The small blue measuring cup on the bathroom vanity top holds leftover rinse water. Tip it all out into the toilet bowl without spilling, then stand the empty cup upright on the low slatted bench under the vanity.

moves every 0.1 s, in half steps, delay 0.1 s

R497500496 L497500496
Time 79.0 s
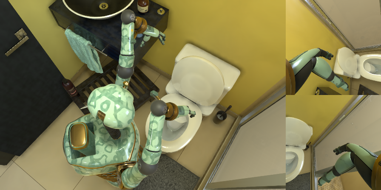C566 R534718324500600500598500519080t513490603i518589604m503590605e501705273 L507709407500600500402500482080t513510603i518411604m503411605e477703369

L493508505500494496500
L481520520498484490500
L470532532497474485500
L462544544496464478500
L457552550493456474500
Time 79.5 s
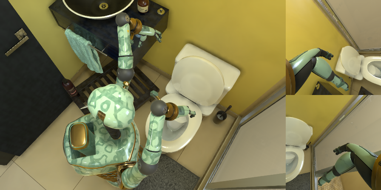C566 R534718323500600500598500518080t513490603i518589604m503590605e501705273 L503714413510600498406509467080t513510603i518411604m503411605e477703365

L452558554492452471500e512502495
L453560557493450470500e526510511
L455558558493448470500e528512521
L456556556493446470500
L458556553492448471500
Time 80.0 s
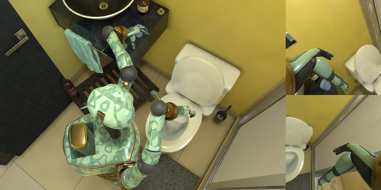C566 R534718324500600500598500518080t513490603i518589604m503590605e501705273 L492729427536593501433527431080t513510603i518411604m503411605e481704365

L459554549492448471500e521516533
L462552548493448470500e524520537
L467552548493448470500
L469552547493448470500
L470550545493448470500
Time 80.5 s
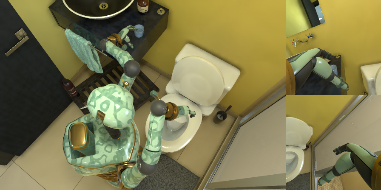C566 R534718324500600500598500518080t513490603i518589604m503590605e501705273 L483744443557580519484533407080t513510603i518411604m503410605e484707372

L473548545493450470500
L476546542493450470500
L479546541493448470500
L484544541493448470500
L488542541493448470500
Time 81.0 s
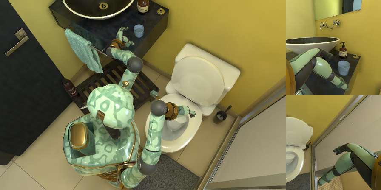C566 R534718324500600500598500518080t513490603i518589604m503590605e501705273 L476758458563562547544521413080t513510603i518411604m503410605e487712380

L493536537493452470500
L498530530493456474500
L503524524497466480500
L508518520498478486500
L504512513499488493500
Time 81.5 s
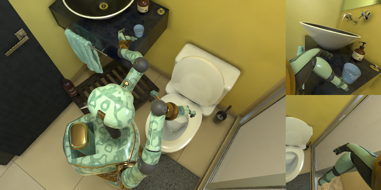C566 R534718324500600500598500518080t513490603i518589604m503590605e501705273 L475767468554551567577502437080t513510603i518411604m503410605e493718384

L500504504
L499500497500500500500
L499498497
hold
hold
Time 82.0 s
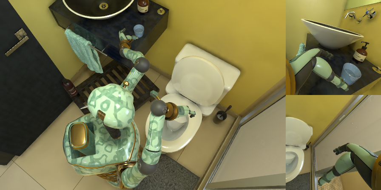C566 R534718323500600500598500518080t513490603i518589604m503590605e501705273 L476768470553550569579500439080t513510603i518411604m503410605e494720385

hold
L497498496
L496498496
hold
L497498496
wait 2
L511508510
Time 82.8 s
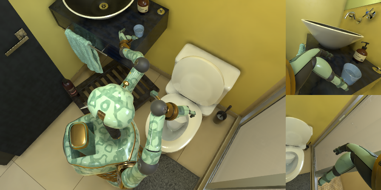C566 R534718323500600500598500518080t513490603i518589604m503590605e501705273 L475768469553550569579500439080t513510603i518411604m503410605e494720385

L522518522
L530526533
L533530537t500499500
L529528535t500495501i500503501m500502500
L525524531t500497501m500503500
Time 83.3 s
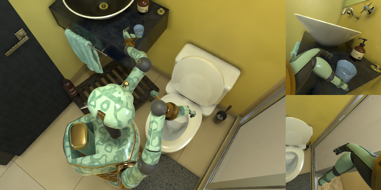C566 R534718324500600500598500518080t513490603i518589604m503590605e501705273 L482774477553550569579500439080t513510603i518411604m503410605e497726389

L518518522t500495502i500502501m500502500
L512510513t500500501i500502500m500503500
L504504504m500502500
hold
L499498497i500498499
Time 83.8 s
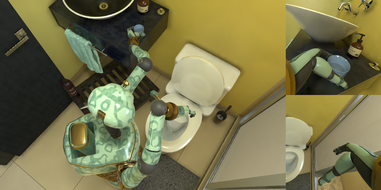C566 R534718324500600500598500518080t513490603i518589604m503590605e501705273 L487778483553550569579500439079t513506605i518415606m503414605e498732393

L499498497t500498500i500499499m500504500
Lt500497501i500499499m500505500
Lt500496501i500499499m500505500
Lt500496500m500505500
Li500497498m500505500
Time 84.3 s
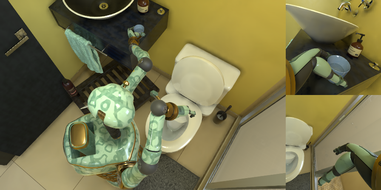C566 R534718324500600500598500518080t513490603i518589604m503590605e501705273 L487778483553550569579500439071t513503605i517420607m504419605e498732393

Lt500498499i500497498m500505500
Lt500497500i500492498m500505500
Lt500495500m500505500
Lt500495500m500505500
Lt500496500m500505500
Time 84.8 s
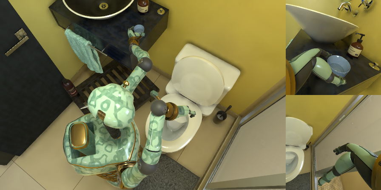C566 R534718324500600500598500518080t513490603i518589604m503590605e501705273 L487778483553550569579500439065t513498605i517415605m504427605e498732393

Lt500496500m500505500
Lt500497500i500501500m500501500
Lt500493500i500504501m500501500
Lt500489500i500507502m500503499
hold
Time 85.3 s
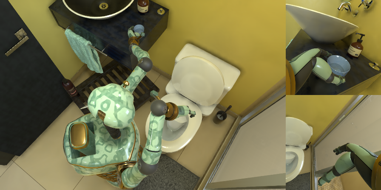C566 R534718323500600500598500518080t513490603i518589604m503590605e501705273 L487778483553550569579500439061t513495605i517415606m504428605e498732393

Lt500490500i500506501m500507499
hold
Lm500508499
Lt499491499m500509499
Lm500508499
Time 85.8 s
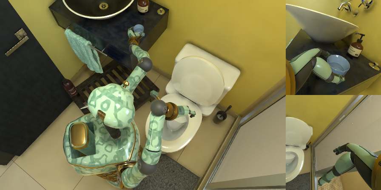C566 R534718324500600500598500518080t513490603i518589604m503590605e501705273 L487778483553550569579500439056t514493605i517422607m503427605e498732393

L498488495
L499476493
L501464480
L504460466
L508466448500506500500e511472461
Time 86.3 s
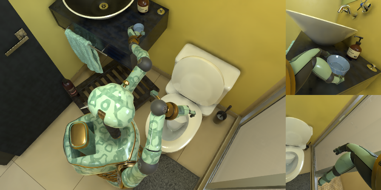C566 R534718324500600500598500518080t513490603i518589604m503590605e501705273 L487773480553550569579500439056t513493604i517422607m503427605e497728390

L516474434500516500500
L518488429500526500500
L521500428500534500500
L522510430500536500500
L524518431500538500500
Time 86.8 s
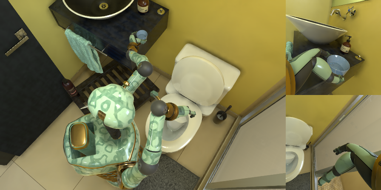C566 R534718323500600500598500518080t513490603i518589604m503590605e501705273 L493769462566550556565500424056t513493604i517422607m503427605e498719379

L527524429500540500500e498498499
L529528430498538499500e502504505
L533532431498538499500e501508512
L534536432500540500500e502514519
L534540432500540500500e504520522
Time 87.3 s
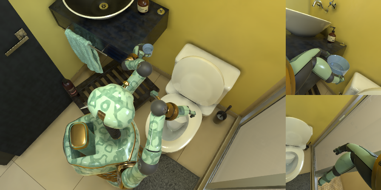C566 R534718323500600500598500518080t513490603i518589604m503590605e501705273 L502776443581550530534500406056t513493604i517422607m503427605e497718378

L536542433500538500500e508524524
L539544432500538500500e511530526
L541548433498538499500e514536525
L545550433498538499500e515542523
L545552433500540500500e520546519
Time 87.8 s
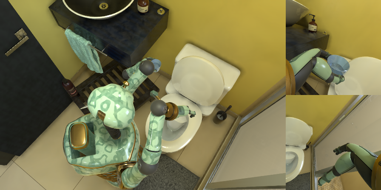C566 R534718324500600500598500518080t513490603i518589604m503590605e501705273 L512787426586550502503500400056t513493604i517422607m503427605e500725384

L548554432500540500500e525550513
L550556431500538500500
L552556428500536500500
L552554428500536500500
L553552426500536500500
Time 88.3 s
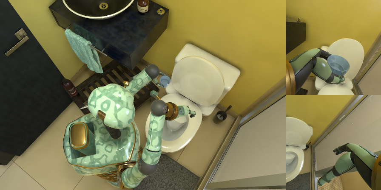C566 R534718324500600500598500518080t513490603i518589604m503590605e501705273 L528804404581550469464500407056t513493604i517422607m503427605e506737386

L554548424500534500500
L549538431500528500500t498491500i500501500m501509499e525532468
L540528439500522500500e521524468
L529518452500516500500e515512474
L518510464500512500500
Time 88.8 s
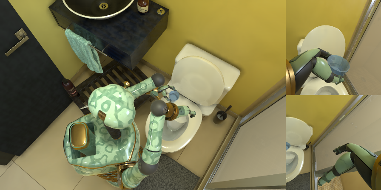C566 R534718323500600500598500518080t513490603i518589604m503590605e501705273 L541815386570550449441500419055t512493604i517423607m503427605e513746379

L507504481
hold
hold
hold
L499500497t501491500
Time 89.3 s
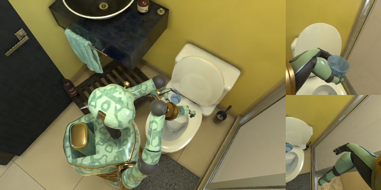C566 R534718324500600500598500518080t513490603i518589604m503590605e501705273 L543816382568550446438500421055t512493605i517423607m503427605e514747377

R497506496 L499504497
R497512496e503514504 L499510497e500512500
R499520497e502526505 L498518499e500520500
R499528497e502532505 L496526498e500528500
R497536496e503538504 L499532497e500534500
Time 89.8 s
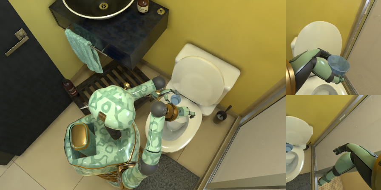C566 R534721324500600500598500518080t513490603i518589604m503590605e501707273 L543819382568550447438500421055t513493605i517423607m503427605e514750377

R497542496e504542502 L499540497e500542500
R497548496e505542498 L498546499e502548501
R497548496e506542496 L498548499e501550503
R497546496e505542498 L496544498e501546503
R497542496e504542502 L496538498e500540500
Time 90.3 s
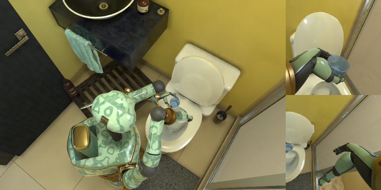C566 R534734323500600500598500518080t513490603i518589604m503590605e501718272 L543832382568550446438500421055t513493605i517423607m503427605e514762377

R497540496e503542504 L499538497e500540500
R497540496e503542504 L499540497e500540500
R497538496e502542505 L498536499e501538498
R497538496e502542505 L498536499e501540498
R498542499e503542504 L499540497e500542500
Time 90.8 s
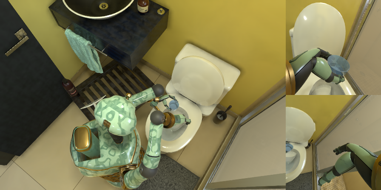C566 R534744323500600500598500518080t513490603i518589604m503590605e501729272 L543842382568550447438500421055t513493605i517423607m503427605e514773377

R498542499e503542504 L499540497e500542500
R497538496e503542504 L498538499e500540500
R497540496e504542502 L498540499e500542500
R497540496e504542502 L498538499e500540500
R499538497e503542504 L498536499e500538500
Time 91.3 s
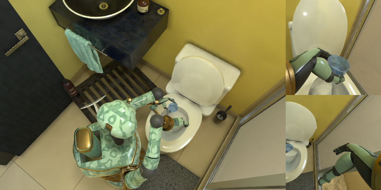C566 R534756323500600500598500518080t513490603i518589604m503590605e501740272 L543854382568550447438500421055t513493605i517423607m503427605e514784377

R499538497e502542505 L499536497e500538500
R497542496e503542504 L499538497e500540500
R497542496e504542502 L498542499e500544500
R499540497e503542504 L498538499e500542500
R498540499e503542504 L498538499e500540500
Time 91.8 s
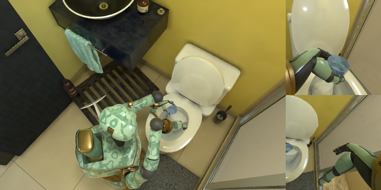C566 R534767323500600500598500518080t513490603i518589604m503590605e501752272 L543865382568550447438500421055t513493605i517423607m503427605e514796378

R496540498e503542504 L499538497e500540500
R497540496e503542504 L499538497e500540500
R497540496e504542502 L498540499e500542500
R499538497e503540504 L498538499e500540500
R499538497e503540504 L498536499e500538500
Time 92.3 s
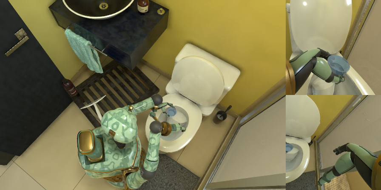C566 R534778323500600500598500518080t513490603i518589604m503590605e502763272 L543876382568550447438500421055t513493605i517423607m503427605e514807378

R497540496e503540504 L498538499e500540500
R497540496e503542504 L498538499e500542500
R498540499e502542505 L499538497e500540500
R498536499e501542507 L499534497e501536498
R499528497e498540513 L498526499e499530497
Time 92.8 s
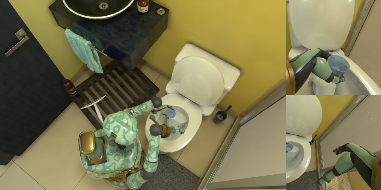C566 R534789323500600500598500518080t513490603i518589604m503590605e501774272 L543887382568550447438500421055t513493605i517423607m503427605e514818378

R499520497e499530511 L498518499e499522497
R497512496e502516505 L499512497
hold
hold
L501496503512506499500
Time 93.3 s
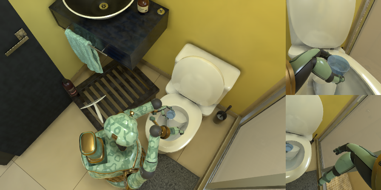C566 R534793323500600500598500518080t513490603i518589604m503590605e501780273 L543891382568550447438500421055t513493605i517423607m503427605e514822377

L502494505526512502500
L504494504538516501500
L507496504545518500500
L507500504551522501500
L508504502555524503500
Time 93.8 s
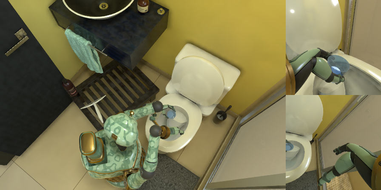C566 R534793323500600500598500518080t513490603i518589604m503590605e501780273 L544890384560566456428522434055t513493605i517423607m503427605e516821372

L507506499553522502500
L506506496548520502500e510516458
L505506494544518502500
L505506494541516503500
L505506494539516502500e502500483
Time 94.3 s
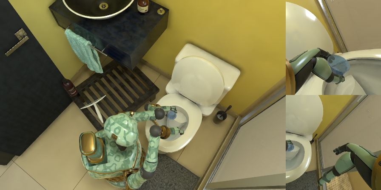C566 R534793323500600500598500518080t513490603i518589604m503590605e501780273 L546893384552583481417544466055t513493605i517423607m503428605e519824362

L505504491538518501500e499492497
L505502491538516501500e498488499
L504500488539516502500e497486496
L505496487539518502500e496484494
L505494487538518501500e496482498
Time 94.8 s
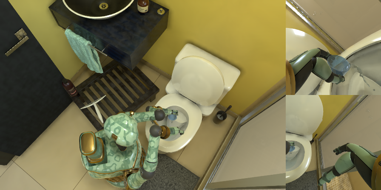C566 R534793323500600500598500518080t513490603i518589604m503590605e501780273 L548894383549587505413549498055t513493605i517423607m503428605e518822359

R498500499 L503492486538516501500e496480496
L503492486539516502500e496480491
L503492486539518502500e496482496
L502492483539518502500e496484496
L501494480544518502500e496486491
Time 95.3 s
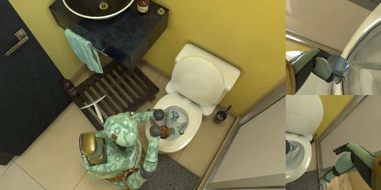C566 R534793323500600500598500518080t513490603i518589604m503590605e501780274 L549892380549583527414543526055t513493605i517423607m503428605e517817357

L502494479548522502500e495488493
L502496479548522502500e496492494
L501498480544520502500e498496490
L500500482537516503500e499500493
L498502486529512501500e502500496
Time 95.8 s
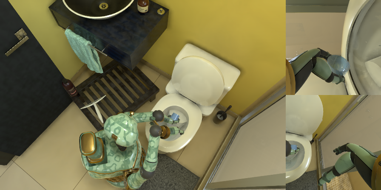C566 R534793323500600500598500518080t513490603i518589604m503590605e501780274 L550890375556565551422520559055t513493605i517423607m503428605e516813354

Le502502501
L499500497504502500500
hold
hold
hold
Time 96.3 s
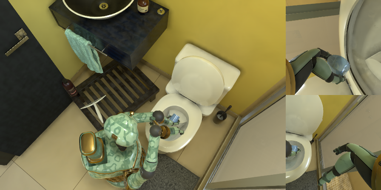C566 R534793323500600500598500518080t513490603i518589604m503590605e501780273 L550890374557560555424514564055t513493605i517423607m503428605e516813354

hold
hold
L500500500
hold
hold
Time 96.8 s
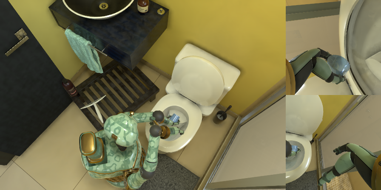C566 R534793323500600500598500518080t513490603i518589604m503590605e501780273 L550890374557561555424514564055t513493605i517423607m503428605e516813354

L498500499
hold
L498498499494496499500
L500498500480492499500
L499498502465486498500
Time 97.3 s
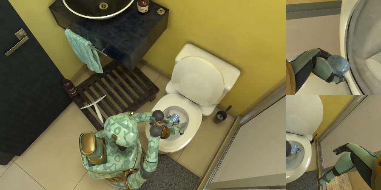C566 R534793323500600500598500518080t513490603i518589604m503590605e501780273 L550890374557561555423515562055t513493605i517423607m503428605e516813354

L501496503452480498500
L501496503445476497500
L500496504441474497500
L498496504437472497500
L496496504435472496500
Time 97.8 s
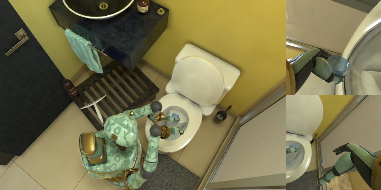C566 R534793323500600500598500518080t513490603i518589604m503590605e501780273 L550890375549582528414542528055t513493605i517423607m503428605e513810368

L492494507437474497500
L485490512437474497500
L478488516437472497500
L472486520437472497500
L465484534439468496500
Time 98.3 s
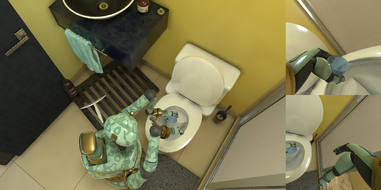C566 R534793323500600500598500518080t513490603i518589604m503590605e501780273 L546888377550586488415546476055t513493605i517423607m503428605e505810386

L458484553441464497500
L454486573445460494500
L449488591450454493500
L446490603455450491500
L444490606462448492500
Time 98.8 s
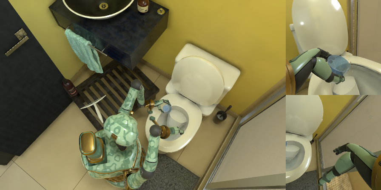C566 R534793324500600500598500519080t513490603i518589604m503590605e501780273 L534883395565569467437524426055t513493605i517423607m503428605e484810403

L440494609469446491500
L437496607476446490500
L430498603480444490500
L423502598485440490500e487504504
L413508584490436493500e497510505
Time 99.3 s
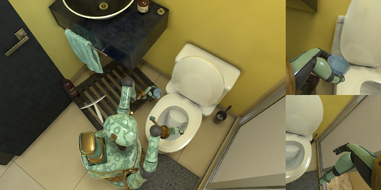C566 R534793323500600500598500518080t513490603i518589604m503590605e501780273 L517882425583554488484504401055t513493605i517423607m503428605e470809407

L401514567496434496500e491518509
L392520546499434497500
L386530525500434500500
L385540506502438501500
L387548492504444502500
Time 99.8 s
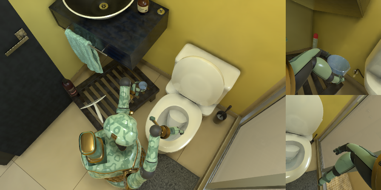C566 R534793323500600500598500518080t513490603i518589604m503590605e501780273 L488889439578551536543498410055t513493605i517423607m503428605e465815410

L392558483503450504500
L397566477503456504500
L404574472501464503500
L413584469499472502500
L423592470499480502500
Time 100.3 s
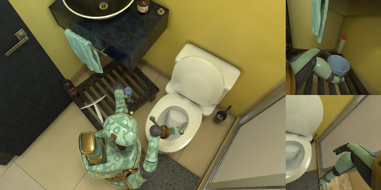C566 R534793323500600500598500518080t513490603i518589604m503590605e501780273 L459908434557551565576499435055t513493605i517423607m503428605e452837412

L430600474499488502500
L442604477e464592448
L457602483
L470592489
L479578494
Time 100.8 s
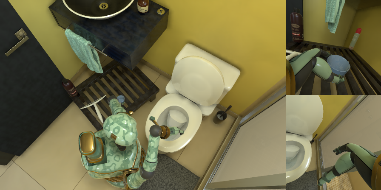C566 R534793323500600500598500518080t513490603i518589604m503590605e501780273 L444936428552551569580500440055t513493605i517423607m503428605e440863399

L487560498
L491542500
L496524500
L498510499
hold
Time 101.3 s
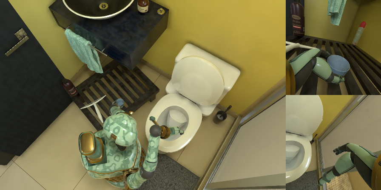C566 R534793323500600500598500518080t513490603i518589604m503590605e501780273 L441949428551551569580500440055t513493605i517423607m503428605e440876387

hold
L499498502
L499500502
L500506500
L500510500
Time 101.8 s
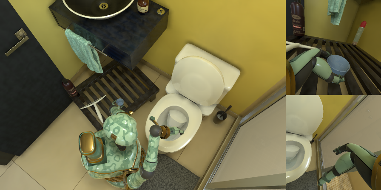C566 R534793323500600500598500518080t513490603i518589604m503590605e501780273 L441949428551552569580500440055t513493605i517423607m503428605e440876386

L500510500
L501510498
L500508500
L500508500
L500506500
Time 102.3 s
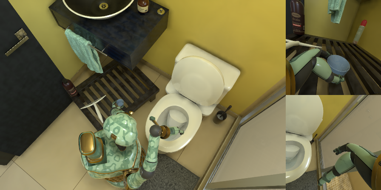C566 R534793323500600500598500518080t513490603i518589604m503590605e501780273 L441952428551552569580500440055t513493605i517423607m503428605e442879383

L501506498
L501508498
L500498500
hold
hold
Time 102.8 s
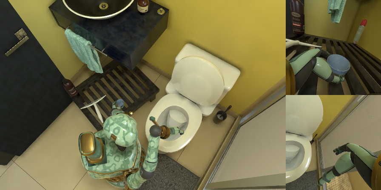C566 R534793323500600500598500518080t513490603i518589604m503590605e501780274 L441953428551552569580500440055t514493605i517423607m504428605e442880382

hold
hold
hold
Lt500493500m500506500
L499500497t500498500m500502500
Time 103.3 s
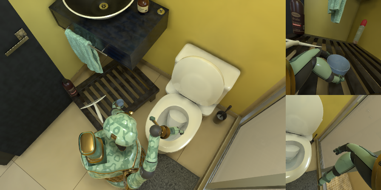C566 R534793323500600500598500518080t513490603i518589604m503590605e501780273 L441952428551552569580500440055t513493605i517423607m504428605e442879382

Lt500501500i500499500m500499500
Lt500502500i500498500m500498500
L500500500t500503500i500496500m500497500
Lt500504500i500496500m500496500
Lt500509500i500494499m500492500
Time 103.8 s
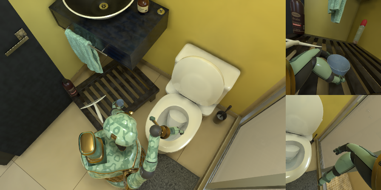C566 R534793323500600500598500518080t513490603i518589604m503590605e501780273 L441953428551552569580500440061t514496605i517420607m504425605e442880382

Lt499508500
Li500498499
Li500501500
L498498499t500506499i500497499m500494500
L493492492t500506499i500495499m500493500
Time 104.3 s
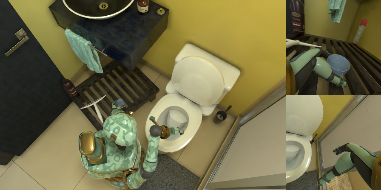C566 R534793323500600500598500518080t513490603i518589604m503590605e501780273 L441953428551552569580500440074t513504605i517417606m504417605e442880382

L488484483i500495499
L483472476t500503499
L477458470
L474440467i500499500
L476426468
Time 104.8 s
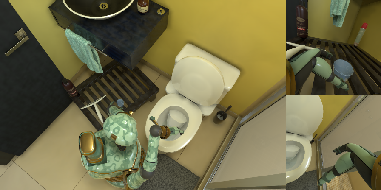C566 R534793323500600500598500518080t513490603i518589604m503590605e501780273 L437945422551552569580500440080t513510603i517411604m504411605e437874387

L481418475
L486418479
L489432486
L495448493
L497472496
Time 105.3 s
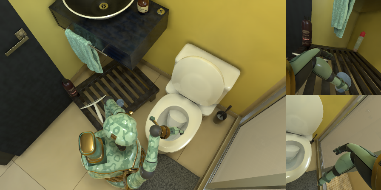C566 R534793323500600500598500518080t513490603i518589604m503590605e501780273 L432925416551552568580500440080t513511603i517412605m504411605e433860397

L498492499
hold
hold
L501500498
hold
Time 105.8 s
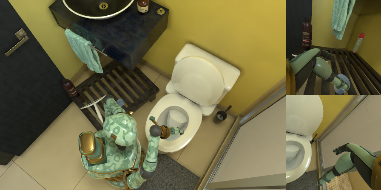C566 R534793323500600500598500518080t513490603i518589604m503590605e501780273 L432922416551552569580500440080t513511603i517412605m504411605e433858398

hold
hold
hold
hold
hold
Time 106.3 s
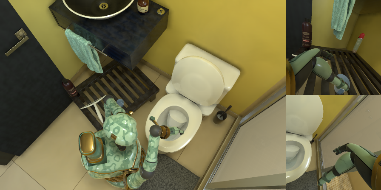C566 R534793323500600500598500518080t513490603i518589604m503590605e501780273 L432922416551552569580500440080t513511603i517412605m504411605e433858398

hold
hold
hold
hold
hold
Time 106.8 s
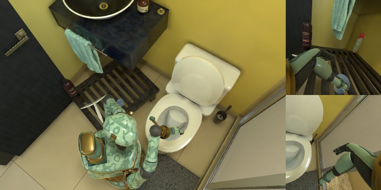C566 R534793323500600500598500518080t513490603i518589604m503590605e501780273 L432922416551552569580500440080t513511603i517412605m504411605e433858398

done
